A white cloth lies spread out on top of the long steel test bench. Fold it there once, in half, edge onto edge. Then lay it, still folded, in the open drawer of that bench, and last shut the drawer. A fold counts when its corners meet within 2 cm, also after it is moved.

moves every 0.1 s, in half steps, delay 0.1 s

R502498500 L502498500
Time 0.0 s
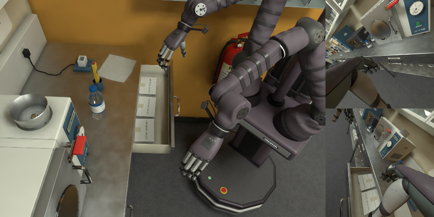C551 R523683472500600500428500431114t515476637i521609641m504609641r487610636l472611618e626599499 L538691348500600500572500569114t515524637i521391641m504391641r487390636l472389618e625609421

Rm500498500
Ri498500500m500476498r500488501l500497502
Ri496500500m501443479r501451491l498472508
Ri495500500m502434452r502429464l501433494
Ri496500500m502455446r504440438l505425460
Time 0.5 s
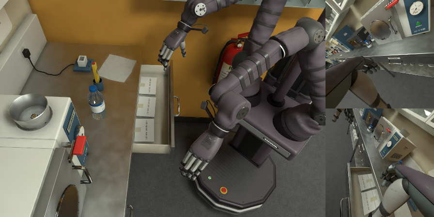C551 R523683472500600500428500431097t515476637i518609641m505566629r488576633l471593625e626599499 L538691348500600500572500569114t515524637i521391641m504391641r487390636l472389618e625609421

Rm502482463r502471451l507454439
Rr502494476l504487456
Rm500499495r501499492l502502480
Rr500501494l501502494
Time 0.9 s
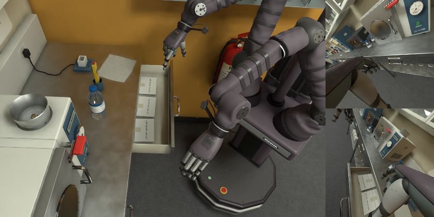C551 R523683472500600500428500431082t515475637i515609641m507535582r491531576l477530567e626599499 L538691349500600500572500569114t515524637i521391641m504391641r487390636l472389618e625609421

Rr500501495 Lm500502500
Li498500500m500520499r500512501l500503502
Li496500500m500553482r501549491l498528508
Li495500500m502565459r502571464l501567494
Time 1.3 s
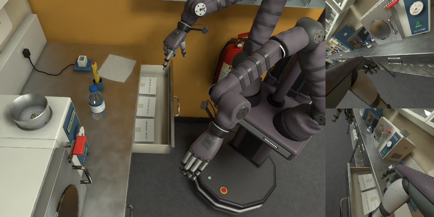C551 R523683472500600500428500431082t515475637i515609641m506535580r491532570l478532563e626599499 L538691349500600500572500569112t515524637i520391641m504404640r487398637l472391619e625609421

Li496500500m503549444r504560438l505575460
Lr503529451l507546439
Lr501506472l504512453
Lm500501494r500499490l502498480
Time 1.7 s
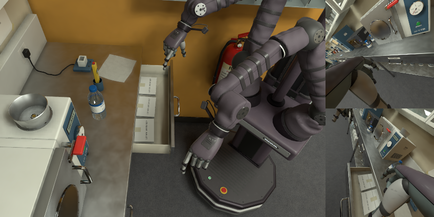C551 R523683472500600500428500431082t515475637i515609641m506535580r491532570l478532563e626599499 L538691349500600500572500569082t515525637i515391641m507465583r491469577l477471574e625609421

Rt500501500i500499500 Lt500499500i500501500m500500498l501499495
R494504503500502500500t500511502i500488500 L496504513500508500500t500489502i500512500r500500498
R480514512502504500500t500513502i500488500 L486510533500518500500t500487502i500512500
R463526521504508497500t500515502i500488500 L474516556500530500500t500485502i500512500
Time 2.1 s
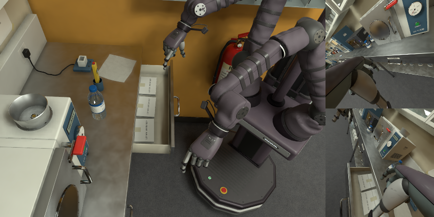C551 R522683472500600500427500431074t515480638i515602641m506535580r491532570l478532563e625599499 L538692350500600500574500568073t515520638i515398641m507465580r491468570l478469563e625609421

R450532528503510495500i500488500 L464520570500536502500i500512500
R442536529503512495500i500488500 L458522579500542502500i500512500
R441538532506512497500i500488500 L455524586502544500500i500512500
R437540532506512497500t500504498i500488500 L454522590502546500500t500496498i500512500
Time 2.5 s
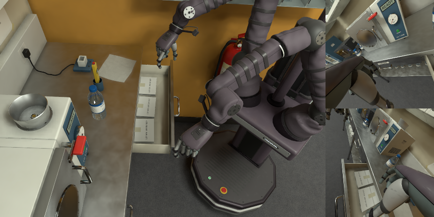C551 R513689477503600502424504436053t515493641i515587641m506535580r491532570l478532563e615597498 L531695362500600500587500550052t515506641i515413641m507465580r491468570l478469563e627607419

R433538535504512497500t500509499i500488500 L452524592500544500500t500491499i500512500
R429538536502512500500t500511500i500495500 L453522594500540502500t500489500i500505500
R427536536500512502500t500511500i500495500 L451522595500534502500t500489500i500505500
R424536537499512506500t500510500 L449518597502530502500t500490500
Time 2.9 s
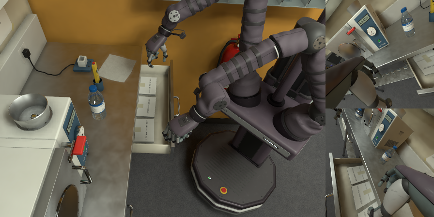C551 R501696483505600503419506441038t515503640i515575641m506535580r491532570l478532563e599596496 L522700378501600499597500526038t515497640i515425641m507465580r491468570l478469563e625607415

R420534538496514509500t500506500i500499500 L448518599502526502500t500494500i500501500
R414534541492514514500t500506500i500489498m500500498r500500498l500500498 L444518602500526500500t500494500i501511498m500500498r500499498l500499498
R412532541489514518500t500499500i500499500m501500500r499500500l500499500 L442520605500524500500t500501500i500501500m499500500r501500500l500500499
R412532541488514523500t500501500r500500501 L444518602500522502500t500499500m500500501
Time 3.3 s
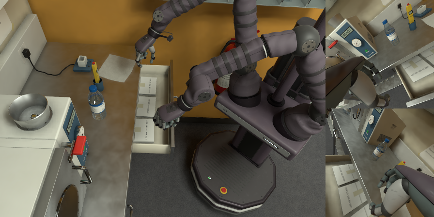C551 R486703489501600500415500448025t515512640i515568640m506535579r491532569l478532562e584598494 L512703396500600500600500509025t515488640i516432640m507465579r491468569l478468562e620611416

R414532539488514525500m500500501r500500501l500500501 L447518598500522502500t500494499i500504499m500500499r500500499e462540525
R419532536490516524500 L453516586500522502500t500499500i500498500m501500500r499500500e463540519
R427530532490518522500 L457516575500524502500
R434530527490522522500 L463516564503524504500m500500501r500500501
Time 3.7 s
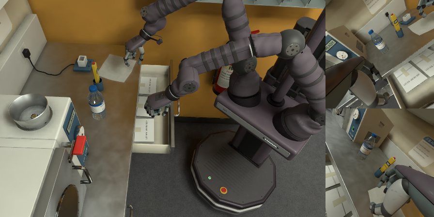C551 R470709496487599494411486456027t515512640i515572641m507535580r491532570l478532563e568602490 L502707412500600499600500496023t515486640i515431640m507465579r491468569l478469562e614617420

R439532522492526522500 L468516557503526506500
R443534519492530522500 L471518552502530510500
R446536516492532522500 L472520548502532512500
R448534516494536523500 L474518544505532513500
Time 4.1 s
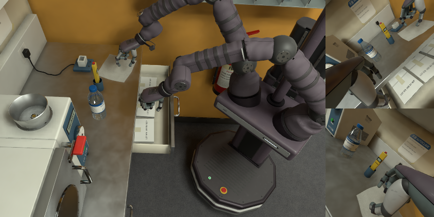C551 R458715499474596492408473471027t515512640i515572641m506535580r491532570l478532563e558608490 L496710423497600500598503479027t515488640i515428640m507465580r491468570l478469562e608622418

R449534512496536523500 L477518541507532515500
R455532511498536521500 L480516536507530515500
R459528510498534521500 L482514532507528515500
R467524508499530518500 L485512527506524511500
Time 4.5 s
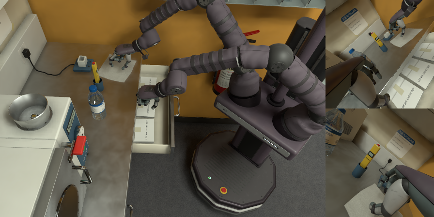C551 R448721502461592497408461492027t515512640i515572641m506535580r491532570l478532563e552613492 L491714430489599505591512461027t515488640i515428640m507465580r491468570l478469562e604625411

R473518509499526514500 L490510522506518509500
R483512505500518510500 L494506513503512507500
hold
L501498504
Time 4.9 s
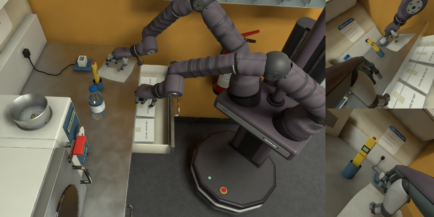C551 R443725503454589502411454505027t515512640i515572641m506535580r491532570l478532563e547617490 L488716434484598508586518452027t515488640i515428640m507465580r491468570l478469562e601628404

R502498502 L502498502
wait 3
R504496499
R506494499 L506496499
hold
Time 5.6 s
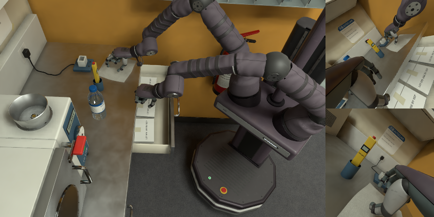C551 R443725504453588503412453505027t515512640i515572641m506535580r491532570l478532563e546617490 L488716434484598509586518452027t515488640i515428640m507465580r491468570l478469562e601628404

hold
hold
hold
R502500500e499504506
R502504500
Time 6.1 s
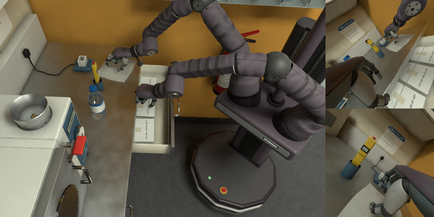C551 R443724504453588503412453505027t515512640i515572641m506535580r491532570l478532563e547617490 L489716434484598509586518452027t515488640i515428640m507465580r491468570l478469562e601628403

R502508500
R504510499
R504510499
R504510499
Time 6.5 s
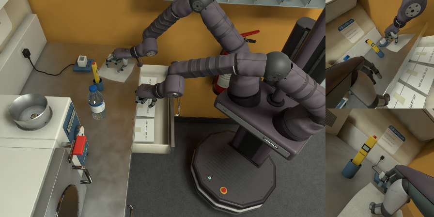C551 R443726503453588503412453505027t515512640i515572641m506535580r491532570l478532563e546618491 L489716434484598509586518452027t515488640i515428640m507465580r491468570l478469562e601628403

R502510500 L504498499
R502512500
R502512500
R502512500
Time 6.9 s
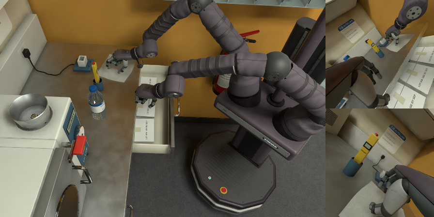C551 R443728503453588503412453505027t515512640i515572641m506535580r491532570l478532563e544619490 L489716434484598509586518452027t515488640i515428640m507465580r491468570l478469562e601628403

R502512500
R502510500
R504510501
R504512501
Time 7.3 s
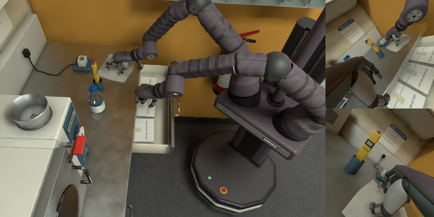C551 R443731503453588503412453505026t515512640i515572641m506535580r491532570l478532563e543621490 L489716434484598509586518452027t515488640i515428640m507465580r491468570l478469562e601628403

R502496500
R502494500
Rt499496500
Rt500497500
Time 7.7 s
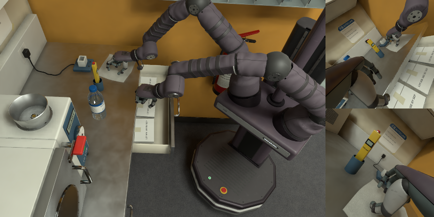C551 R443731503453588503412453505025t515514640i515572641m506535580r491532570l478532563e543621490 L489716434484598509586518452027t515488640i515428640m507465580r491468570l478469562e601628403

hold
Rt500497500
hold
R504500499
R504502499
R511504496t500499500
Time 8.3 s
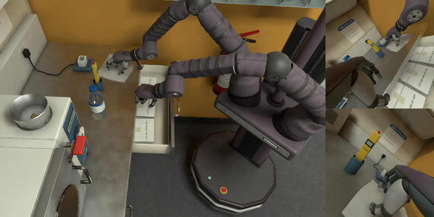C551 R443731503453588503412453505027t515511639i515572641m506535580r491532570l478532563e543621490 L489716434484598509586518452027t515488640i515428640m507465580r491468570l478469562e601628403

R519502490 L502498502
R535502481 L501502518
R548500473 L499504539500500502500
R558500471t500496501 L497508562503500504500
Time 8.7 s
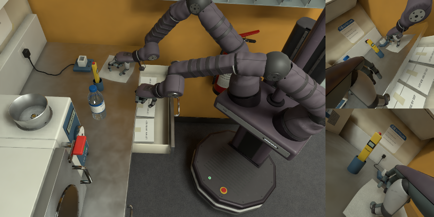C551 R446731501453588503412453505025t515514639i515572641m506535580r491532570l478532563e544620490 L488716435484598509586518452027t515488640i515428640m507465580r491468570l478469562e601628404

R560500472 L496510576
R553500478 L494512585503500504500
R541500482502500500500t500496501 L493514591
R526492489t500495501 L493514593501500506500
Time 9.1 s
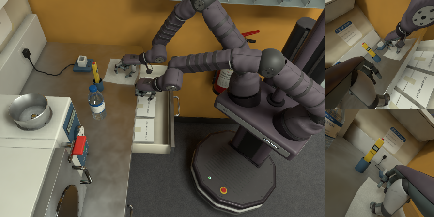C551 R455731497453588503412453505025t515513640i515572641m506535580r491532570l478532563e547616489 L487718449482598510585520452027t515488640i515428640m507465580r491468570l478469562e600631412

R515482495 L493514591501500506500
R511474504 L494514589503500506500
R513470514t501500499 L493516583503500506500
R529470535499500496500t501502499 L493516572503500506500
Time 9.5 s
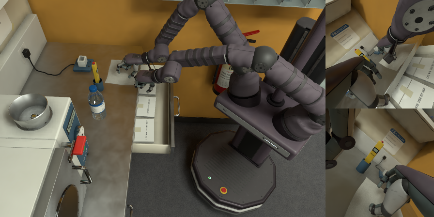C551 R458728497453588503412453505030t515509641i515572641m506535580r491532570l478532563e550613489 L485721464480597511585523452027t515488640i515428640m507465580r491468570l478469562e599637423

R546474559499500492500t500503499 L492518565503500506500
R557478577498500490500 L492518554503500506500
R560486582498500490500 L492522546503500507500
R558498579500500490500 L491524540503500507500
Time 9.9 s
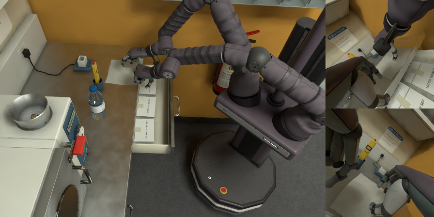C551 R466725507457590503410457505027t515512639i515572641m506535580r491532570l478532563e557609492 L483724476477597513584526453027t515488640i515428640m507465580r491468570l478469562e599644431

R555512573500500492500 L490526534503500507500
R551524566500500492500 L491526530503500507500
R548532560499500492500 L493524528505502507500
R541532553499500492500 L494520523
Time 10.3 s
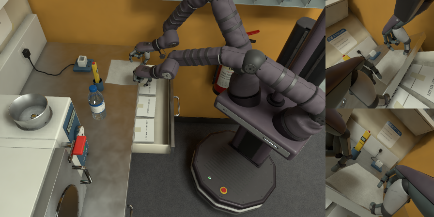C551 R475727519462592503408461505027t515512639i515572641m506535580r491532570l478532563e560609495 L481729482473595515583530453027t515488640i515428640m507465580r491468570l478469562e598650435

R533528543 L495518517503500506500
R521518526e488514514 L498510511
hold
hold
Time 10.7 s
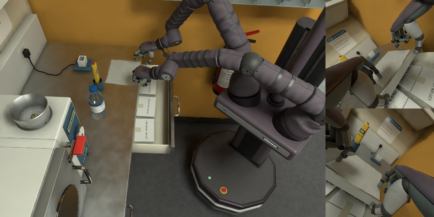C551 R480732526464593502407464505027t515512639i515572641m506535580r491532570l478532563e557612497 L480732485471594516582533453027t515488640i515428640m507465580r491468570l478469562e597654436

hold
hold
R500504498t500503500i500498500 L496502499t500502500i500497500
R498508498500500502500t500505500i500493499m500500499r500500499l500500499 L489506498
R496512499501500504500t500502500i500498500m500500501r500500499l499500500 L486512499500502498500
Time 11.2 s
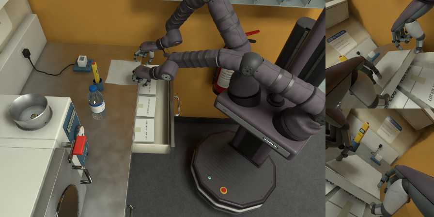C551 R480732527464593502407464505026t515512639i515571641m506535580r491532570l478532563e557612498 L479732485471594516582533453027t515488640i515428640m507465580r491468570l478469562e597655436

R494514501t501508499i501491498m500500499r500500499l500500499 L486514499
R496516501t500499500i500502500m500500501r500500501l500500501 L490516500
R498516500500500502500r500500501 L496516499
R500514500 L500514498
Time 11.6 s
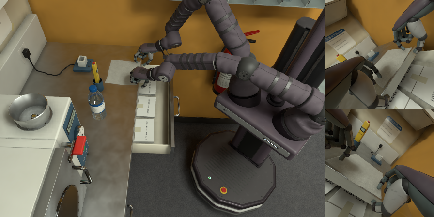C551 R479735527463593502407463505016t516519639i516564639m506535580r491532570l478532562e554614498 L476735485472595516582532453030t515490640i515425640m507465580r491468570l478469562e595661436

R502512500 L502512500502500502500
R508512499500500510500l500500499 L508512499506500509500
R514510497501500518500 L516512497512500518500
R518512499501500526500i500500501 L522514496515500526500i500501500
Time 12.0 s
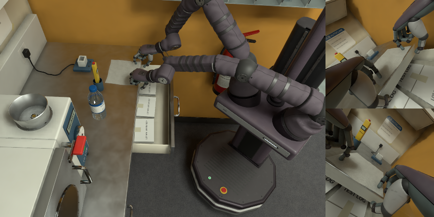C551 R478737527461592502408461505023t515515639i515569640m506535580r491532570l478532563e552616499 L476737485471594518581534453030t515490640i515425640m507465580r491468570l478469562e594662435

R520514498502500532500 L526516495518500531500
R522514500503500536500 L526518497519500535500
R524514499503500538500i500496500 L528516499521500537500i500503500
R522514500503500538500i500496499 L527514501521500537500i500504500e470538418
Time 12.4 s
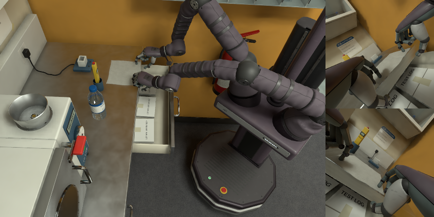C551 R480739526445583503417445505024t515514639i515572641m506535580r491532570l478532562e547622502 L479740485454585526574553457031t515490640i515423641m507465580r491468570l478469562e591657424

R520514500503500536500i500496499 L525512501521500535500i500505500
R518512501502500532500i500496499 L521512502520500531500
R516508499501500524500i500496499 L519508503517502523500
R512498500501500516500 L514498501511502514500i500503500
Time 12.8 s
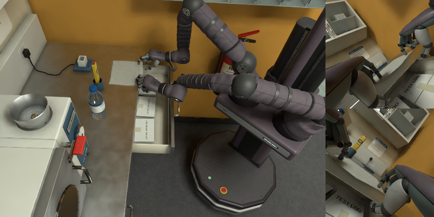C551 R482740526428570505430428504024t515514639i515571641m506535580r491532570l478532562e540634507 L481741485438570535561571465030t515490640i515425641m507465580r491468570l478469562e587663412

R508486499i501495499 L508486500
R502482500 L501484504
R496484501i500499500 L493486507500500502500i500499500
R486492503i500502501 L485492519i500498500
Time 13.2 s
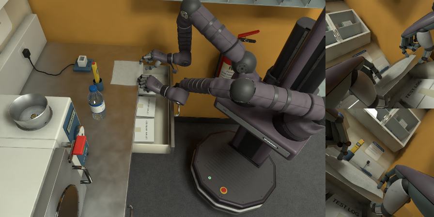C551 R483739527424565505436424503022t515514639i515567640m506535580r491532570l478532562e539636509 L483740486434564539556576468029t515490640i515428641m507465580r491468570l478469562e586665409

R479496506i500503501 L481498526
L484498521
R492498501 Li500499500
R500498500
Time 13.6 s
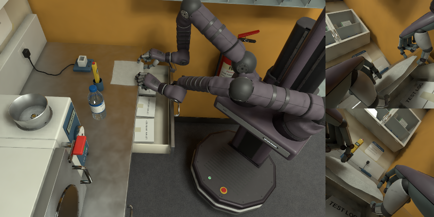C551 R480738527424565505436424503023t515514639i515569641m506535580r491532570l478532562e539636508 L479739490434564539556577468029t515490640i515426641m507465580r491468570l478469562e586667413

hold
hold
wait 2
R506494499t500505500i500495500 L504494499t500496500i500506500
R508490499 L506492497
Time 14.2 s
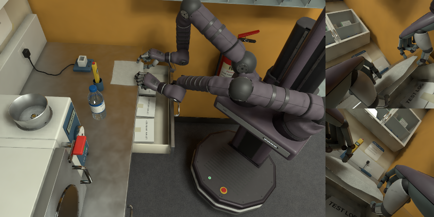C551 R480738527424565505436424503023t515514639i515569641m506535580r491532570l478532562e539636508 L479739490434564538556577468030t515490640i515426641m507465580r491468570l478469562e586667413

R508488499t500505500i500494500 L507490497i500506500
R506488499t500504500i500494500 L507490495t500498500i500506500
R506490501t500504500i500495500 L507490497i500506500
R506488501t500504500i500494500 L506490497t500497500i500506500
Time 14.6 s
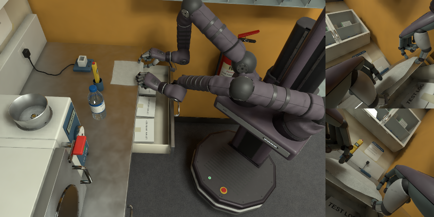C551 R481737527424565505436424503013t515521640i515561641m506535580r491532570l478532562e540634508 L480738489434564538556577468021t515486640i515434641m507465580r491468570l478469562e586666413

R506488501t500504500i500494500 L506490497t500496500i500506500
R506488499t500504500i500494500 L506490497t500495500i500506500
R506490499t500504500i500494499 L506490497t500495500i500506500
R504490499t500504500i500494499 L506490497t500495500i500506500
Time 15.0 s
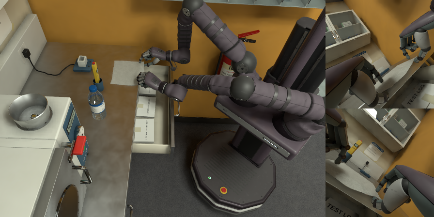C551 R481735527424565505436424503005t515525640i516555641m507535580r491532570l478532562e541633508 L480737489434564538556577468013t515482640i515441641m507465580r491468570l478469562e587664412

R504492499t500504500i500495500 L506490497t500495500i500506500
R502492500t500505500i500496500 L506490497t500495500i500506500
R502492500t500505500i500496500 L506490497t500494500i500506500
R502494500t500505500i500495500 L504490497t500494500i500506500
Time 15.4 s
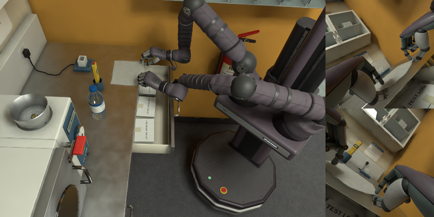C551 R482734527424565505436424503000t515530640i516548641m507535580r491532570l478532562e542632507 L481735488434564538555577468004t515476640i515449641m507465580r491468570l478469562e587663411

Rt500505500i500495500 L504490497t499494499i500507499
Rt499505500i500494500 L502490498t500494499i501507499
Rt499507499 Lt500495500
Rt501510497i502490496m500500499r500500499 Lt500495500
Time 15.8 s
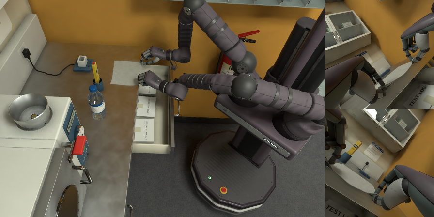C551 R482734527424565505436424503000t515532641i515546642m507535580r491532570l478532562e542631507 L481734488434564538556577468000t515470640i515455641m507465580r491468570l478469562e587662411

Rt502527490i505474485m500500496r500500497l500501498 Lt500494500
Rt505540482i509462474r500500496l500500497 Lt500491498i501510496
Rt505544478i509458469m500500496r500500496l500500497 Lt502476491i505525486m500500497r500500497l500499498
Rm500500496r500501496l500501497 Lt504462483i508538475m500500496r500500496l500500497
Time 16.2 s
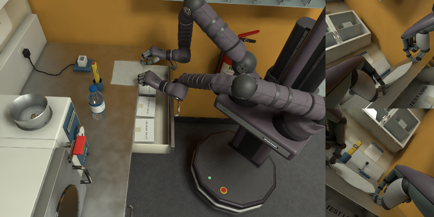C551 R482734527424565505436424503000t515533641i515545642m507535577r491532567l478532560e542631507 L481734488434564538556577468000t515469641i515454642m507465580r491468570l478469562e587661411

Rm500500496r500501496l500501497 Lt505458479i510542470m500500496l500500497
Rm500500496r500501497l500501497 Lm500500496r500499496l500500497
Rm500500496r500501497l500501497 Lt505459480m500500496l500499497
Rm500500496r500501497l500501497 Lm500500496r500499497l500499497
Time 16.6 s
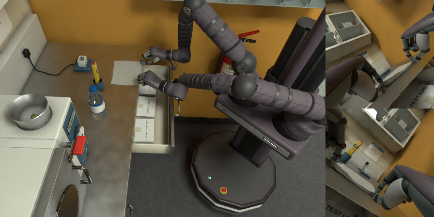C551 R482734527424565505436424503000t515534640i515546642m507536572r491533562l478533556e542631507 L481734488434564538556577468000t515463638i515452643m507464575r491467565l478468558e587661411

Rm500500496r500501497l500501497 Lt504464482m500500496r500499497l500499497
Rm500501496r500501497 Lm500500496r500499497l500499497
Rr500501498l499501498 Lm500500496r500499497l500499497
Rm500501498r500502498l499501499 Lm500499496r500499497
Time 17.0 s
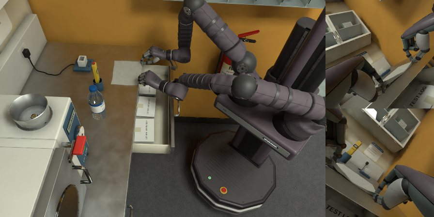C551 R482734527424565505436424503000t515534640i515546642m507537567r491535559l478534553e542631507 L481734488434564538556577468000t515463638i515452643m507464570r491466561l478467554e587661411

Lm500499497r500499497l499499499
Lm500499497r500499498l499498499
Lr500499499
hold
R504492499 L504494499
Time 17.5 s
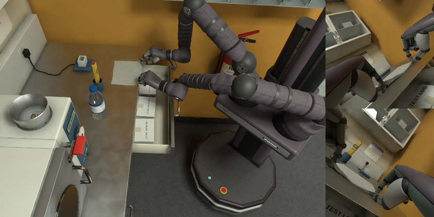C551 R482734527424565505436424503000t515534640i515546642m507537566r491537557l477535552e542631507 L481734488434564538556577468000t515463638i515452643m507463566r491464558l477465552e587661411

R504482499 L504482499
R504468499 L506468499
R506458499 L506456499
R504448499 L504450501
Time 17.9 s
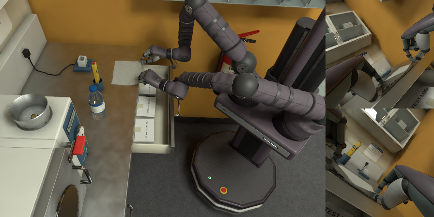C551 R482731527424565505436424503000t515534640i515546642m507537566r491537557l477535552e543629507 L481730488434564538555577468000t515463638i515452643m507463565r491464558l477465552e587660410

R500440500 L498440500
R492432500498500502500 L494432499500500502500
R488424500499500504500 L487424498503500504500
R486420499 L486420499503500504500
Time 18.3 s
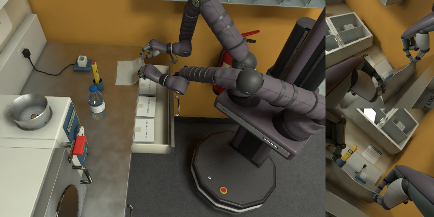C551 R481720527423564505436423503000t515534640i515546642m507537566r491537557l477535552e550621504 L480720488433564539555577468000t515463638i515452643m507463565r491464558l477465552e589653410

R486418499501500504500 L486420501503500504500
R488422500501500504500 L490420500
R494426501 L496426499
R500430500 L500428500500500502500
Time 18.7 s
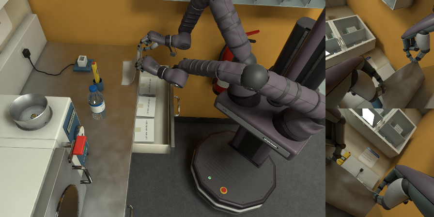C551 R478707527422562505438422503000t515534640i515546642m507537566r491537557l477535552e559611501 L477707488432562539554578469000t515463638i515452643m507463565r491464558l477465552e591647409

R504432499 L506432499
R508436499 L508438499
R508446499 L508446499
R506458499 L506460499
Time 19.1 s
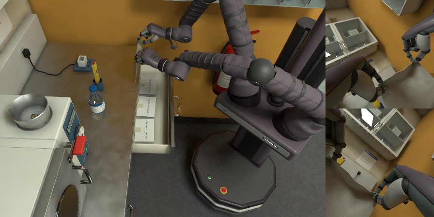C551 R478696527422562505438422503000t515534640i515546642m507537566r491537557l477535552e570604499 L478695488432562540553579469000t515463638i515452643m507463565r491464558l477465552e594640409

R504476499
hold
L502496500
hold
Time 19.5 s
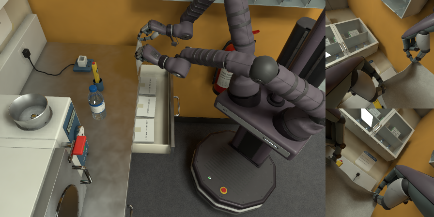C551 R479692527422562505438422503000t515534640i515546642m507537566r491537557l477535552e575602498 L478692488432562539553579469000t515463638i515452643m507463565r491464558l477465552e596637409

hold
hold
hold
hold
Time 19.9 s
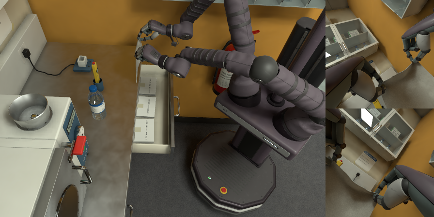C551 R479692527422562505438422503000t515534640i515546642m507537566r491537557l477535552e575602498 L478692488432562539553579469000t515463638i515452643m507463565r491464558l477465552e596637409

hold
hold
hold
hold
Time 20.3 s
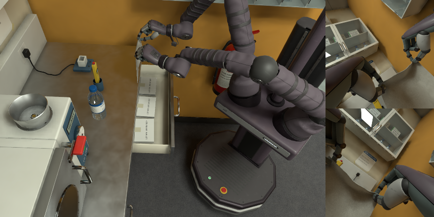C551 R479692527422562505438422503000t515534640i515546642m507537566r491537557l477535552e575602498 L478692488432562539553579469000t515463638i515452643m507463565r491464558l477465552e596637409

hold
hold
hold
hold
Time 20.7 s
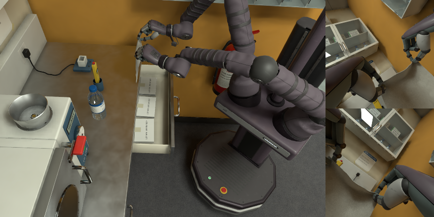C551 R479692527422562505438422503000t515534640i515546642m507537566r491537557l477535552e575602498 L478692488432562539553579469000t515463638i515452643m507463565r491464558l477465552e596637409

hold
hold
R492508501 L498510500
R482522501 L494524499
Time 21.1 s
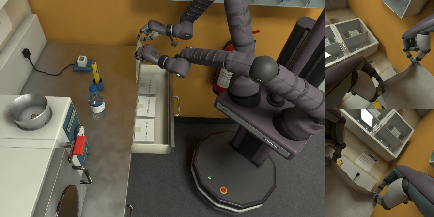C551 R479692527422562505438422503000t515534640i515546642m507537566r491537557l477535552e575602498 L478692488432562539553579469000t515463638i515452643m507463565r491464558l477465552e596637409

R474534501 L487538498500500498500
R469540500500500498500 L482544499497500496500
R467538500499500496500 L478542500497500494500
R467538500499500492500 L474540501495500493500
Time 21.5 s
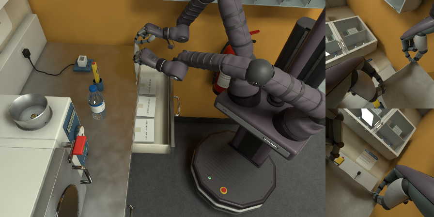C551 R474698527422563504437422503000t515534640i515546642m507537566r491537557l477535552e568605499 L475698488433563539554578469000t515463638i515452643m507463565r491464558l477465552e594642410

R467538500500500490500 L469538500494500491500
R469540500499500486500 L467540500494500489500
R467540500499500484500 L465542500493500487500
R467542500499502484500 L465542500491500485500
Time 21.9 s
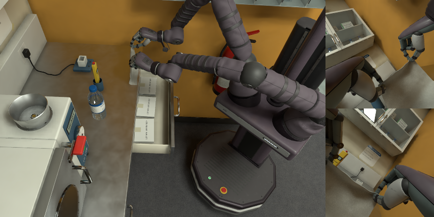C551 R468706528427568504432427504000t515534640i515546642m507537566r491537557l477535552e561609499 L470706488437568537559573466000t515463638i515452643m507463565r491464558l477465552e591648414

R469538500499502484500 L472536501492500487500
R476532501499500486500 L478530502494500489500
R486518501 L488518502497500493500
hold
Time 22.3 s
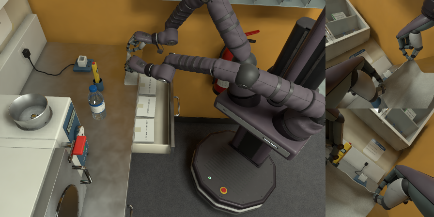C551 R463713528433575504426433504000t515534640i515546642m507537566r491537557l477535552e556612499 L464713488443575534565567463000t515463638i515452643m507463565r491464558l477465552e590657421

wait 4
R502498500
hold
hold
hold
R512514500 L506512499498500502500
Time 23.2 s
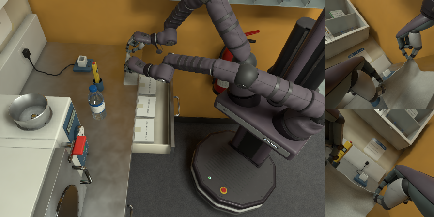C551 R462713528434575504425434504000t515534640i515546642m507537566r491537557l477535552e556613498 L464714488443575533565566462000t515463638i515452643m507463565r491464558l477465552e590659423

R520532500500500502500 L510528500499500504500
R528548499 L514544499
R528550499500500498500 L516546501500500500500
R526546499500500492500 L520544500497500494500
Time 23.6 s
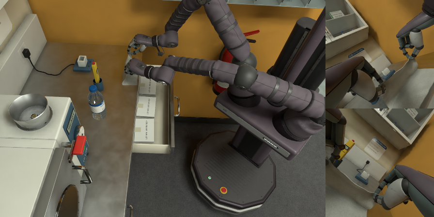C551 R464718528434575504425434504000t515534640i515546642m507537566r491537557l477535552e553615499 L465718488442575533564566462000t515463638i515452643m507463565r491464558l477465552e590660422

R524542499500500488500e490514510 L523542502494500489500
R526538499500500488500 L527540501493500487500
R526536499498500490500 L527536501494500491500
R526530499499500492500 L526530499495500493500
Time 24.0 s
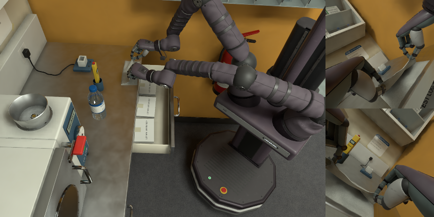C551 R469726527438578504422438504000t515534640i515546642m507537566r491537557l477535552e550618501 L468726488446578531568562461000t515463638i515452643m507463565r491464558l477465552e590661423

R522524498499500494500 L524524498
R514514499 L516514499
R508506499
R504500499
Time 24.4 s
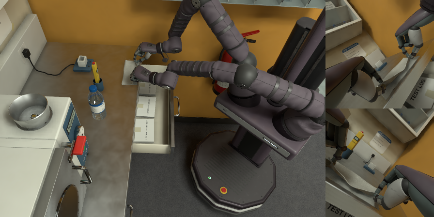C551 R472731527441581503419441505000t515535640i515546642m507537566r491537557l477535552e549620501 L472731488448581529569559459000t515463638i515452643m507463565r491464558l477465552e590660424

hold
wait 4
R502496500i509459471 L502496500502500500500i510543470
R504494499t504535483i508465476m500500501r500499502l500500501 L504494497502500498500t503470487i508538475m500500502r500500501l500501501
R512492500502500498500t501516493i503485490m500499506r500498506l501498505 L511492492t502489496i504517489m500500505r500502506l500502505
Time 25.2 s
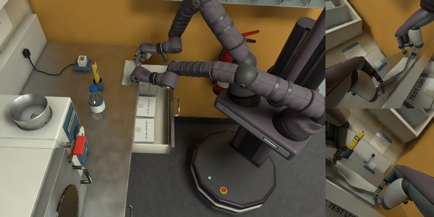C551 R473732527441581503419441504000t515535640i515546642m507537566r491537557l477535552e549620501 L472732488449581529570559459000t515463638i515452643m507463565r491464558l477465552e590660424

R522492498501500496500t500496499i500507498m500498511r500495509l500499507 L520490486499500496500t500507501i501496497m499501508r500501508l501503508
R534492498501500494500t500491500i500513499m500499506r500498507l501497509 L529492482497500494500t499512502i500490498m499502507r500503510l500501507
R540492496498500490500t500489501i500513500m500500503r500499507l500499505 L535494483494500489500t498515503i498491498m499500507r500502507l500501506
R536492499499500482500i500509501m499500503r500500505l500498503 L537496489488500482500t499509501m500500503l500501503
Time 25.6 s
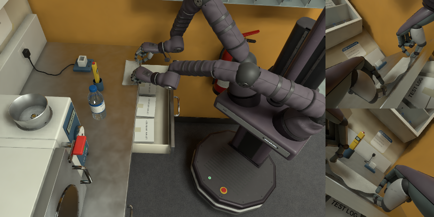C551 R476731527443582504418443504001t515530639i515555640m507536575r491533566l478533561e551618501 L475731486451582529571557459001t515471639i516445640m506464574r491467567l477467560e591656422

R532494498497500474500t500498500i500502500m499500503 L532494496485500472500t500502500i499498500m500500503
R524494499498500470500i500499500m500500503 L527492501482498467500m500500502
R518494501498502470500m500500502 L519488505482498469500m500500502
R512494500500502478500 L515490505486498478500i500501500m500500502
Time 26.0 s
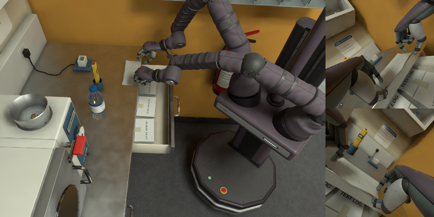C551 R482731527456590502410456505007t515525640i515560640m507535578r491532570l477531562e557613500 L481731485465591521579541455008t515475640i515440640m506464578r491468570l478468562e595650429

Ri500499500
Rm500500501 Lm500501502
hold
hold
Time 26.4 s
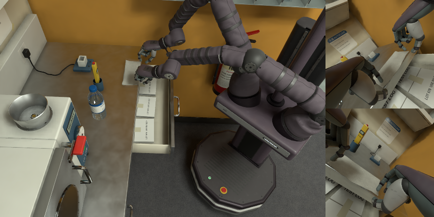C551 R483730527463593503407463506007t515525640i515559641m507535580r491532570l477531562e560610498 L482730485471594516582533454007t515475640i515441641m507465580r491468570l478468562e599651437

R489504498498500502500t500494500i500506500 L492506500t500506500i500494500
R479512498t500489500i500510500 L482514499500502502500t500513500i500487500
R473520497498498502500 L473522499501502504500
R473522497i500505500 L473522499
R483522497500500502500 L482522499
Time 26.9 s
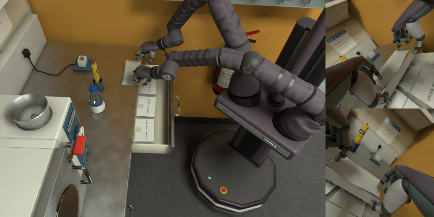C551 R480732527462593502408462506020t515516640i515568641m507535580r491532570l477531562e557612499 L479732485471594517582534453023t515486640i515430641m507465580r491468570l478468562e597655437

R492520500 L492520500
R498516500 L498516500
R502512500500500502500 L502512498503500504500
R508510499500500510500 L507510497506500509500
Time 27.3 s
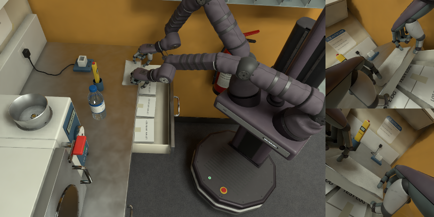C551 R478736526462592502408462506023t515515640i515569641m507535580r491532570l477531562e553615499 L477736485470594517581534453026t515488640i515428641m507465580r491468570l478468562e595661437

R514508499501500518500 L513512495509500517500
R520510500501500528500 L519514494515500524500
R522512500502500532500 L524518496516500530500e465488393
R522512500503500536500 L526516497518500533500i500503500e458512376
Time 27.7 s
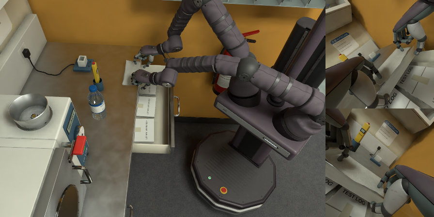C551 R479738526454589502412454505023t515515640i515570641m507535580r491532570l477531562e550618500 L477738485462590521578544455028t515488640i515426641m507465580r491468570l478468562e593658431

R522512500503500538500 L524514499519500535500
R524512499503500538500 L523512502521502535500i501506500
R522512500501500538500 L521510502521502535500i501506499
R520510500502500532500i500498500 L519510503520502529500i501506499
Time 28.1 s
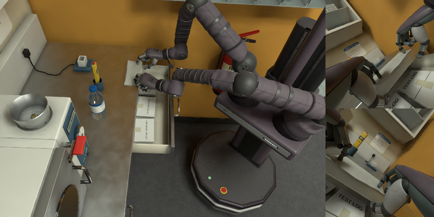C551 R481739526436577504424436504023t515515640i515570641m507535580r491532570l477531562e543628505 L480740485445578530567563461028t515488640i515425641m507465580r491468570l478468562e587661411

R516506499501500526500 L517506503517502523500
R512496500501500516500 L513496502
R508486499 L508486500505500507500
R502482502 L503484504
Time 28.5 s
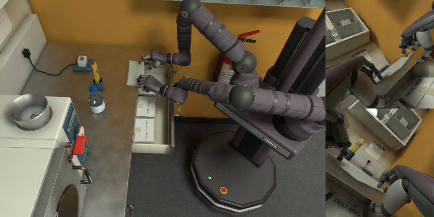C551 R483740526424565504435424504023t515514640i515570641m507535580r491532570l477531562e539637509 L482740486434565537556576467025t515488640i515430640m507465580r491468570l478468562e585668404

R496484503 L497486507i500498500
R487492505i500501500 L489492516
R480496504 L482496524i500497501
R484498503 L488500521
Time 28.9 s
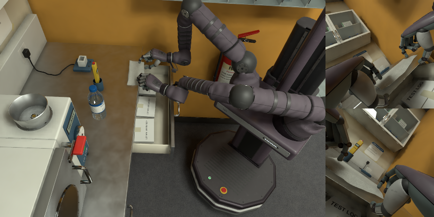C551 R482738527423564504436423504023t515514640i515569641m507535580r491532570l477531562e540635509 L481738487433564538556577468025t515488640i515430640m507465580r491468570l478468562e585668404

L494500511
L500498502
hold
R502498500
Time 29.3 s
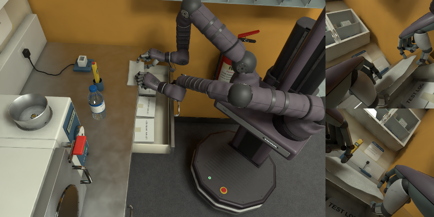C551 R480738527424564504436423504023t515514640i515569641m507535580r491532570l477531562e540635508 L479738490434564538556576468026t515488640i515428641m507465580r491468570l478468562e585670408

hold
hold
hold
R502500500
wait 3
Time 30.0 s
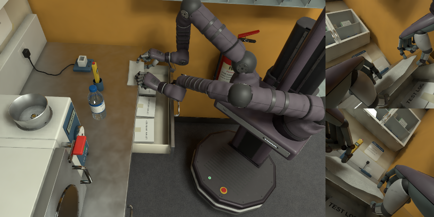C551 R480738527423564504436423504023t515514640i515569641m507535580r491532570l477531562e540636508 L479738490434564538556576468026t515488640i515428641m507465580r491468570l478468562e585670408

R504494501t500505500i500495500 L506494497t500495500i500506500
R506490501 L507490497
R508488500t500505500i500495500 L507488495t500495500i500506500
R508488499t500504500i500494500 L507488497t500496500i500506500
R506488499t500504500 L506490497t500496500i500506500
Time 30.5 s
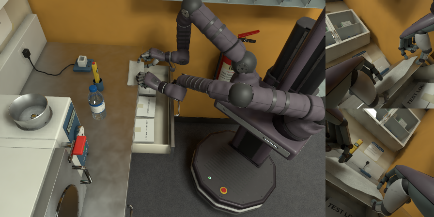C551 R480737527423564504436423504016t515519640i515564641m507535580r491532570l477531562e540635508 L480737489433564538556577468018t515483640i515434641m507465580r491468570l478468562e585669407

R506488499t500504500i500494500 L506490497t500496500i500506500
R506490501t500504500i500494500 L506490497t500496500i500506500
R506490499t500504500i500494500 L506490497t500495500i500506500
R506490499t500504500i500494500 L506490497t500495500i500506500
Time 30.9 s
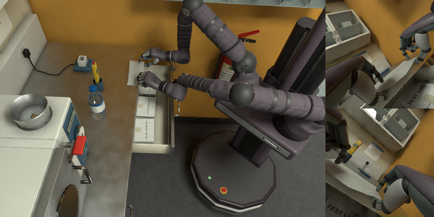C551 R481735527423564504436423504007t515524640i515557641m507535580r491532570l477531562e541633508 L480736489434564538556577468010t515478640i516442641m507465580r491468570l478468562e585667406

R504490499t500504500i500494500 L506490497t500495500i500506499
R504490499t500504500i500494500 L506490497t500495500i500506499
R504490499t500505500i500494499 L504490497t499495500i499506500
Rt500505500i500494499 L502490498t499495500i499505500
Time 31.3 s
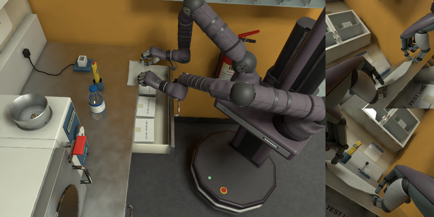C551 R481734527424564504436423504000t515529640i515550641m507535580r491532570l477531562e542632508 L481734488434564538556577468000t515472640i516449641m507465580r491468570l478468562e585666405

R502494500t500505500i500494500 L502490498t500495500i500505500
Rt499505500i500495500 Lt500494500i500506500
Rt500506499 Lt500494500i501506500
Rt500508499i501495499 Lt500493499
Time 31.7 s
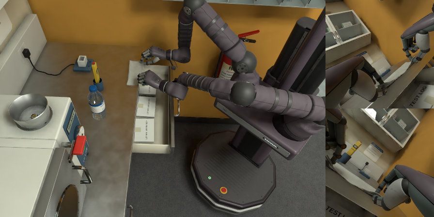C551 R481734527424564504436423504000t515531641i515546642m507535580r491532570l477531562e542631508 L481733488434564538556576468000t515469641i515453642m507465580r491468570l478468562e586665405

Rt501511497i502488495m500500499r500500499 Lt501489497i502511495m500500499
Rt502526490i505473485m500500496r500500496l500501498 Lt503473490i505526485m500500497r500500497l500499498
Rt505540481i509461473l501501497 Lt505460481i509539473m500500496r500500496l500500497
Rt505543478i510458469m500500496r500500496 Lt506456478i510542469m500500496l500500497
Rm500500496r500501496l500501497 Lm500500496r500499496l500499497
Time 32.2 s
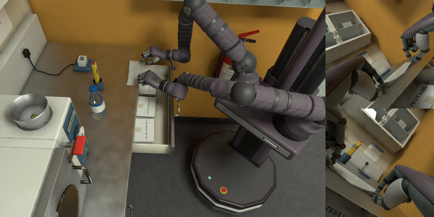C551 R481733527423564504436423504000t515533640i515546642m507535576r491532567l478532560e542631508 L481733488434564538556576468000t515467641i515454642m507465577r491468567l478468560e586665405

Ri510458470m500500496l500500497 Lm500500496l500499497
Rm500500496r500501497l500501497 Lt506457478i510542470m500500496r500499497l500499497
Rm500500496r500501497l500501497 Lm500500496r500499497l500499497
Rm500500496r500501497l500501497 Lm500500496r500499497l500499497
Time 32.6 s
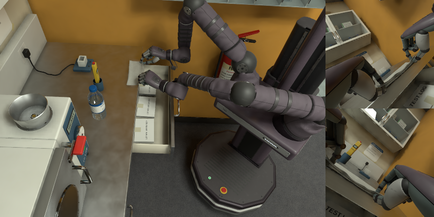C551 R481733527423564504436423504000t515534640i515547642m507536572r491534563l478533556e542631508 L481733488434564538556576468000t514467641i515454642m507464572r491466563l478467556e586665405

Rt505542479m500500496r500501497l499501497 Lm500500496r500499497l500499497
Rm500501496r500501497 Lm500499496r500499497
Rr500501498l499501498 Lt507456478l500499498
Rm500501498r500502498l500501499 Lm500499498r500498498
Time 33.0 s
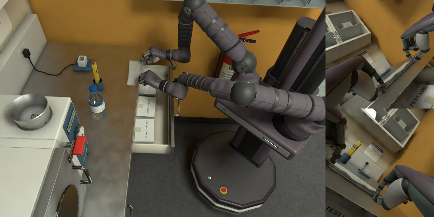C551 R481733527423564504436423504000t515534640i515547642m507537567r491535559l477534553e542631508 L481733488434564538556576468000t513467641i515455642m507464568r491465559l478466553e586665405

R504490499 L504490499500500498500m500499498
R504478499499500496500 L506478499497500496500
R506464501499500492500 L506464499495500493500l499499500
R508458500500500488500 L508458500494500491500
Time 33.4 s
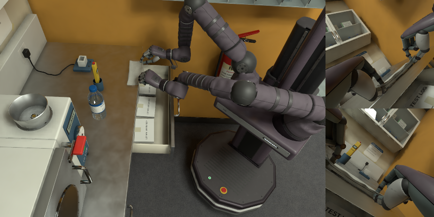C551 R481732527424565504435424504000t515534640i515547642m507537566r491537557l477535552e543630507 L481731488434566537557576467000t513467641i515454642m507462566r491463557l478465552e586663405

R514456501500500488500 L513456502494500489500
R520456500499500486500 L520456500494500489500
R522458500498500488500 L522458500494500489500
R524464499498500488500 L524464499494500491500
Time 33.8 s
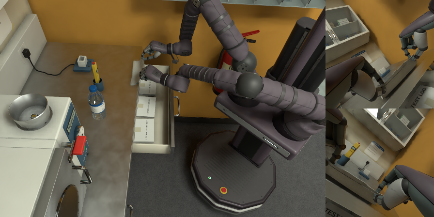C551 R484725527429571504429429504000t515534640i515547642m507537566r491537557l477535552e550620504 L483725488439571535561571465000t513467641i515454642m507462566r491463557l477464552e588654406

R518474499500500492500 L520474500495500493500
hold
hold
L502498500500500498500
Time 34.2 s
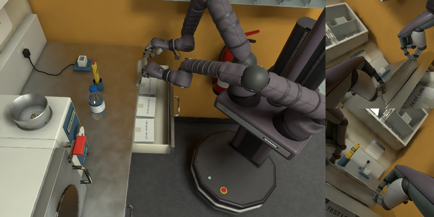C551 R487721527433574504426433504000t515534640i515547642m507537566r491537557l477535552e557613502 L486721488441574533564567463000t513467641i515454642m507462566r491463557l477464552e591647407

L502498500
hold
hold
R513512485499500496500 L513514483498500498500e495506487
R525528469499500492500 L523530469497500494500
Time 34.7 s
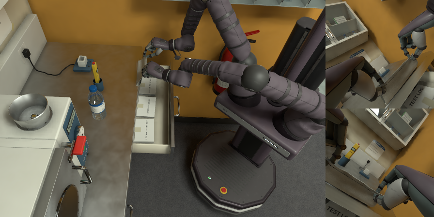C551 R487721527433574504426433504000t515534640i515547642m507537566r491537557l477535552e557613502 L486721488442575533565567463000t513467641i515454642m507462566r491463557l477464552e591646407

R532542455498500490500 L528546456497500493500
R530552454500500488500 L526552454496500491500
R519562462500500488500 L517564462494500491500
R504572469500500488500 L505574471494500491500
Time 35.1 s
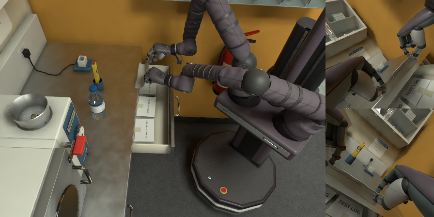C551 R491728521437577503423437505000t515534640i515547642m507537566r491537557l477535552e555615502 L490728482445577532567564462000t513467641i515454642m507462566r491463557l477464552e590647402

R494584477500500490500 L496586478494500491500
R488590482500500490500e437570510 L488590482494500491500
R490588488500500488500 L489586486494500489500
R497578493499500486500 L494578491493500487500
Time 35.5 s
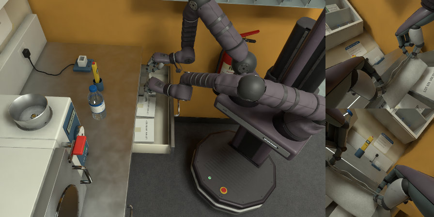C551 R491742516442582503419442505000t515534640i515547642m507537566r491537557l477535552e545624503 L490742477449581529571558460000t513467641i515455642m507462566r491463557l477464552e588654402

R505564495499500484500 L506566497491500485500
R518554497498500480500 L518556499488500482500
R524544499498500478500 L527546501488500480500
R529540501499500474500 L529538501488500478500
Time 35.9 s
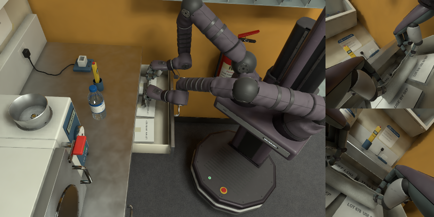C551 R491755515450587502413450505000t515534640i515547642m507537566r491537557l477535552e539632503 L490756476457587525575550457000t513467641i515455642m507462566r491463557l477464552e587660407

R531536500499500472500 L531536500486500478500
R531532500499500472500 L531532500485500476500
R529526501499500474500 L529528501486500478500
R524522499498500480500 L525518501488500482500
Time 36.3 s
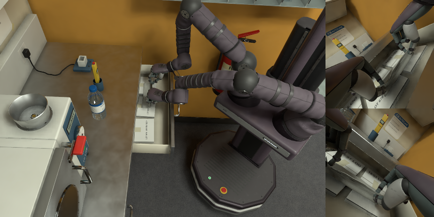C551 R497763515465594501407465505000t515534640i515546642m507537566r491537557l477535552e539632502 L496763476469594518581535453000t513467641i515455642m507462566r491463557l477464552e589658417

R516512499499500486500 L516510501
hold
hold
hold
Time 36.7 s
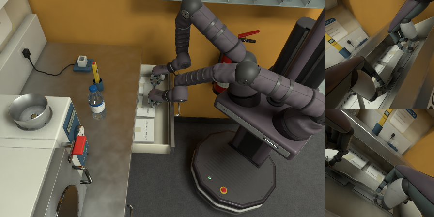C551 R500766515474597501404474505000t515534640i515546642m507537566r491537557l477535552e539631501 L499766476477596513583527452000t513467641i515455642m507462566r491463557l477464552e591657425

hold
Rt505538482i509462474m500500501r500499501 L502496500498500498500t506461481i508537475m500501501r500501501l501501501
R502494502502500498500t502518492i504482488m500500502r500498505l500498504 L504494497497500496500t504480492i504516489m500503504r500503505l501502504
R503492507501500494500t501495498i501508497m500499507r500496511l500499507 L505492493497500493500t502504498i500491498m500501507r500504511l501503508
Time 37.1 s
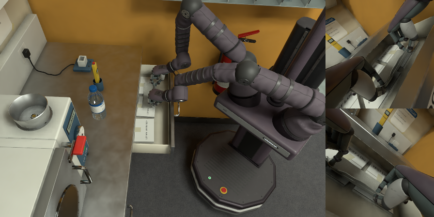C551 R500766515475597501403475505000t515533640i515546642m507537566r491536558l477535552e539631501 L499766476478597513584526452000t513467641i515455641m507463566r491464558l477465553e592657426

R507490515500500490500t500486500i499518499m500498508r500498509l501497509 L505490485494500491500t501513499i499481499m500501508r500502509l500501507
R509488525500500488500t500483501i500520500r500499507l500498507 L510488476494500491500t501516500i499480500r500501507l500501506
R512486530500500490500t500488501i500514501m499500503r500499504l500498504 L513484471494500491500i500486501l500501504
R514472530499500496500t500497500i500503500m499500506r500499502 L512472467497500496500t501504500i501497500m499500506r500501502l500502502
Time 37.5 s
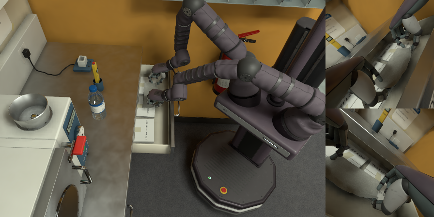C551 R501765518481598501402480505015t515520640i515565640m507535574r491533569l478532562e541629501 L500765473483598510585520451014t515480640i514436640m507465575r491467569l478467561e593655429

R511456526501500504500 L509458472503500504500
R510440520500500510500m500499504 L508440476506500509500t500499500i500502500
R509430515501500516500i500499500 L507430482508500513500m500500501
R510420508501500518500 L508420488509500517500
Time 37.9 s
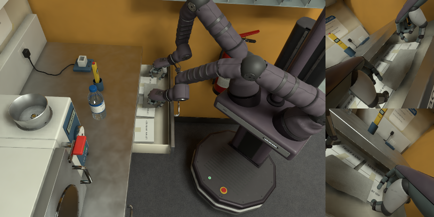C551 R503757522478598501403478505016t515519640i515565640m506535580r491532570l478531563e545623501 L501757468481597511584522451016t515481639i515435640m506465580r491468570l478469562e594648423

R511414506502500522500 L509414492510500519500
R509410502500500522500 L507410495510500519500
R509412502500500522500 L507410495509500517500e512458435
R506424501500500520500 L506422497509500515500e511468441
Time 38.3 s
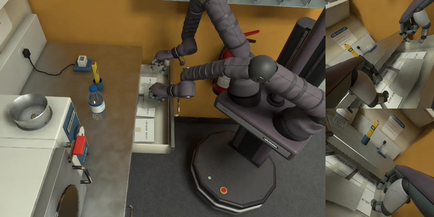C551 R503742523466594502406466505016t515519640i515565640m506535580r491532570l478531563e555615501 L502743467470594516581534453016t515481640i515435640m506465580r491468570l478469562e595638412

R506438501501500516500 L506436497508500513500e509476451
R504462499500500510500 L504462499
hold
L502494500
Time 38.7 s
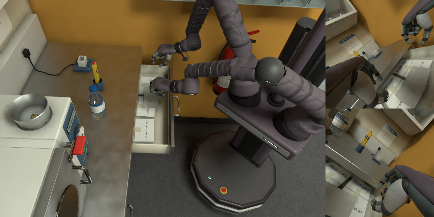C551 R504732523458591503410458505016t515519640i515565640m506535580r491532570l478531563e563609500 L502732467464591520579541455016t515481640i515435640m506465580r491468570l478469562e597633403

hold
hold
L523504479503496504500t500495500i500504500
L543510457503490506500
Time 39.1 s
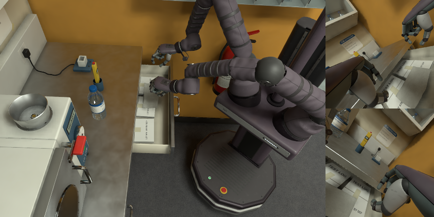C551 R504732524458591502410457505016t515519640i515565640m506535580r491532570l478531563e564608500 L502732467464591520579541455016t515481640i515435640m506465580r491468570l478469562e598633402

L565516435506486509500i500504500
L574516427506482509500t500496500i500504500
L580522420506480509500t500496500i500504500
L580524418504480509500t500496500i500505500
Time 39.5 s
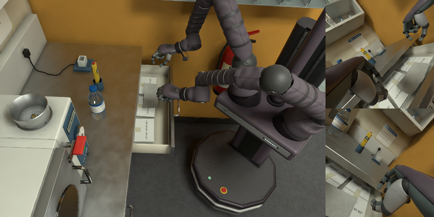C551 R504732523458591502410458505016t515519640i515565640m506535580r491532570l478531563e564608500 L512735456458589520581547463007t515475640i515440640m506465580r491468570l478469562e599632391

L579530414501480506500t500496500i500505500
L575536413500480502500t500496500i500505500
L571546411500478498500t500496500i500505500
L563560415499480494500t500496500i500505500
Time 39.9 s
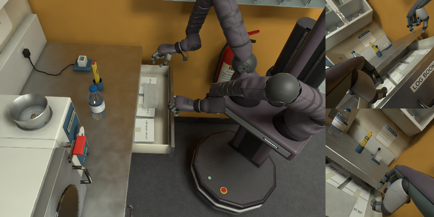C551 R504732523458591502410458505016t515519640i515565640m506535580r491532570l478531563e563608500 L525740441453587515583550474000t515470640i515446641m506465580r491468570l478469562e601631380

L548570440497484496500t500496500i500505500
L531578468t500496500i500505500
L518584488500496502500t500496500i500505500e460576493
L511588496501500504500t500498500i500501500e460586493
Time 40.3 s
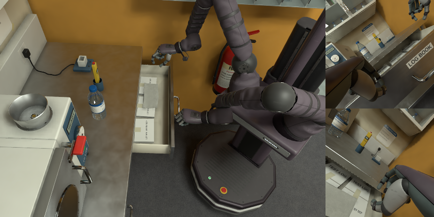C551 R504732523458591502410458505016t515519640i515565640m506535580r491532570l478531563e563609500 L533753431453588511586548481000t515465640i515452641m506465580r491468570l478469562e599637376

L508580499t501490497i502511495m500500498r500500499l500500499e465582496
L504564501501500504500t502476491i505524487m500500496r500500496l500499497
L492538501501500504500t502472488i505528484
L476518501501500504500t502480492i504519490m500500496r500500496l500499497
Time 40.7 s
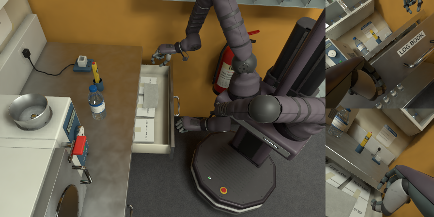C551 R503732523458591502410458505016t515519640i515565640m506535580r491532570l478531563e563608500 L534766431452587511585550481000t515463639i515454640m507465577r491468568l478468560e592650375

L459504500501500504500t501489496i502511495m500500496r500499496l500499497
L447500500501500506500t500498499i501503499m500500496l500499497
L433500499501498508500t500499499i501501499m500500496r500499497l500499497
L422500498502498512500m500499498r500499497l500499497
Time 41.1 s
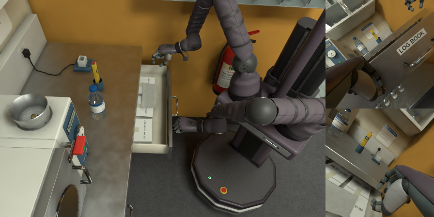C551 R504732523458590502410457505016t515519640i515565640m506535580r491532570l478531563e563609500 L527768431448585512583553481000t515465639i515454641m507466570r491467563l477467557e591654376

L413500500505496515500t500498498m500498500r500498498l500499499
L404500500506496519500i500499500m500498502r500499500l500500501
L400500501506496523500m500499503r500500502
L398500499505496526500i500498501l500501501
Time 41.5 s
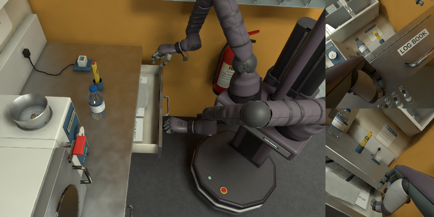C551 R504732523458591502410457505016t515519640i515565640m506535580r491532570l478531563e563609500 L513768432440579513578561484000t515468639i516457639m507464570r491465561l478466556e589661377

L400498501505494526500
L404498500505496526500t500496499i499497501m500500501
L414498500504496522500
L422496498504498520500t500496499i499496501
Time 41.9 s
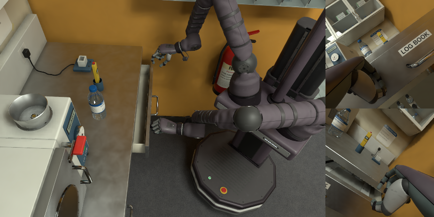C551 R504732524458591502410458505016t515519640i515565640m506535580r491532570l478531563e563609500 L496768432429569513568572488000t515468639i516458639m507464572r491466563l477467556e586672380

L428496497503498516500
L433494499503498516500t500496499
L436494498503498514500i499494502
L442494497502498512500
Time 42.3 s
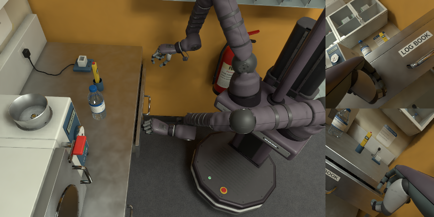C551 R504732523458591502410458505016t515519640i515565640m506535580r491532570l478531563e563608500 L485768432423562514561578489000t515469639i516459638m507464572r491466563l477467556e585680384

L451494497502500510500t500496498
L461494497501500508500r500500501
L475492497
L485492497501498504500t500497499
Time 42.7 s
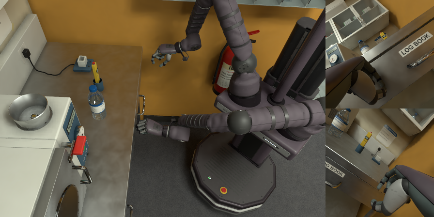C551 R504732523458591502410458505016t515519640i515565640m506535580r491532570l478531563e563608500 L477769433420558515557581490000t515470638i517458638m507464572r491466563l477467556e585687387

hold
Li499493503
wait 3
L491492498
L489492496
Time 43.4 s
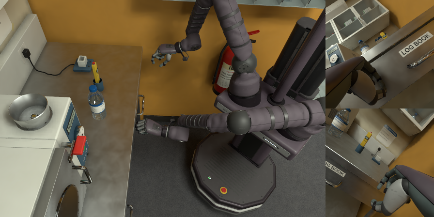C551 R504732523458591502410458505016t515519640i515565640m506535580r491532570l478531563e563608500 L477769432420558514557582490000t515470638i517459637m507464572r491466564l477467556e585688388

L487492496t500497499i499492503
L487492496
L487492496
hold
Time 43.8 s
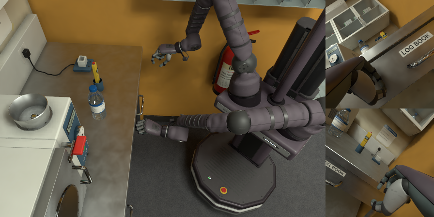C551 R504732523458591502410458505016t515519640i515565640m506535580r491532570l478531563e563608500 L476769432420558514557582490000t515470638i517459637m507464572r491466564l477467556e585688388

L489492498i499492503
L489492498
L487492498t500497499
L487492498
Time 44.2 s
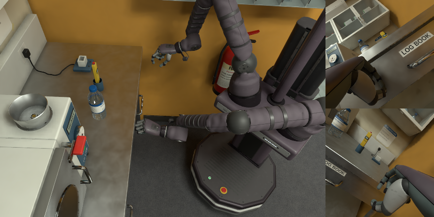C551 R504732523458591502410458505016t515519640i515565640m506535580r491532570l478531563e563608500 L475769432420558514557582490000t515470638i517459637m507464572r491466564l477467556e585689389

L487492498
L489492498t500498500i499491504
L489492498
L489492498
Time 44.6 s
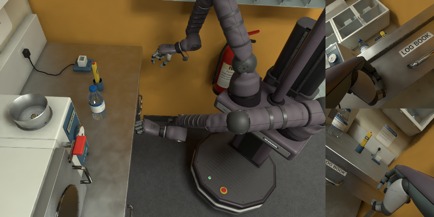C551 R504732523458591502410458505016t515519640i515565640m506535580r491532570l478531563e563608500 L474769432420558514557582491000t515470638i517459637m507464572r491466564l477467556e585689389

L487492498
L485492497t500497499
L485492497
L483492497t500497499
L483494497
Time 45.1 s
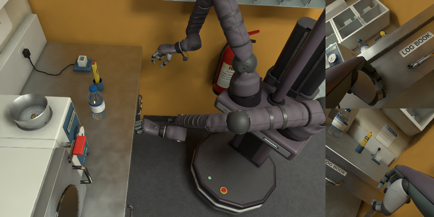C551 R504732523458591502410457505016t515519640i515565640m506535580r491532570l478531563e563609500 L473768432419558514557582491000t515471638i517461636m507464572r491466564l477467556e585690390

L502498500500500500500
L502498498
L500496498
hold
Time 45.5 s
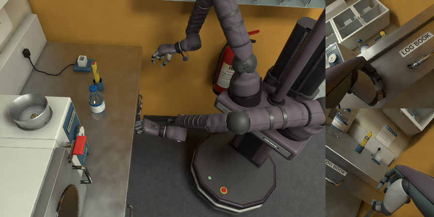C551 R504732524458591502410458505016t515519640i515565640m506535580r491532570l478531563e563609500 L474769432419558514557582491000t515471638i517459637m507464572r491466564l477467556e585690389

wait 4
Li499492503
Lt500497499
hold
hold
L512488498498500500500t500500501i499489504m500500501l500500501
L528486497497500496500t500511502i498478506m500500503r500501503l500501503
L544484498497500493500t500523501i498467505m500499504r500502506l500501505
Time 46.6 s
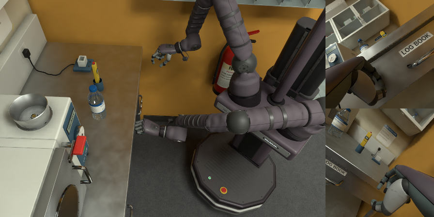C551 R503732523458591502410458505016t515519640i515565640m506535580r491532570l478531563e563608500 L474769432420558514557582490000t515470638i517456637m507464572r491466564l477467556e585689389

L555486498498500488500t500524500i499469502m500499504r500502506l500501505
L559482499497500484500t500515499i500478499m500501505
L563480498496500480500t500505500i500493499
L565474500495500474500t500500501i500501500
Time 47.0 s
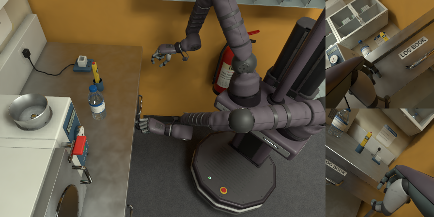C551 R503732523458591502410458505016t515519640i515565640m506535580r491532570l478531563e563608500 L482767432423563513562578489037t515494639i515420642m507464577r491468570l478468562e585680385

L567472500495500472500t500498501i500504500
L559472501495500472500i500504500
L551476501496500476500t500498500
L531484500497500484500i500502500
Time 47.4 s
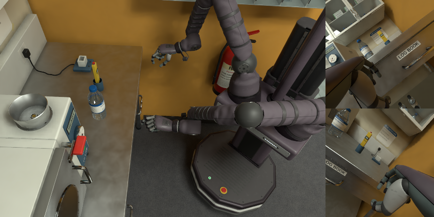C551 R504732523458591502410458505016t515519640i515565640m506535580r491532570l478531563e563608500 L494763432433574511573567487035t515493640i515422641m507465580r491468570l478468562e587666381

Lt500499500
Li500501500
hold
L502496500t500499500i500501500
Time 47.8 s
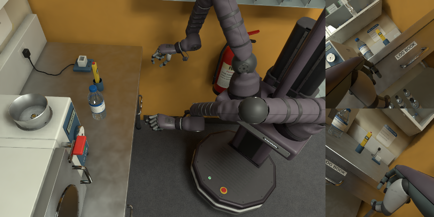C551 R503732523458591502410458505016t515519640i515565640m506535580r491532570l478531563e563608500 L498762432439578510577562486032t515492640i515424641m507465580r491468570l478468562e588660381

Li500502499
hold
hold
hold
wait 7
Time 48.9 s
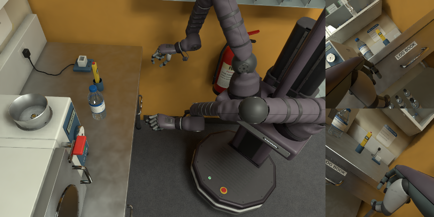C551 R504732523458591502410458505016t515519640i515565640m506535580r491532570l478531563e563608500 L498761432439578510577562486030t515491640i515426640m507465580r491468570l478468562e588660381

hold
hold
hold
hold
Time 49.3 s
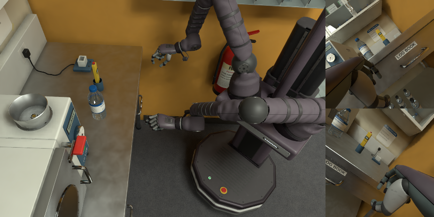C551 R504732523458591502410458505016t515519640i515565640m506535580r491532570l478531563e563608500 L498761432439578510577562486030t515491640i515426640m507465580r491468570l478468562e588660381

done
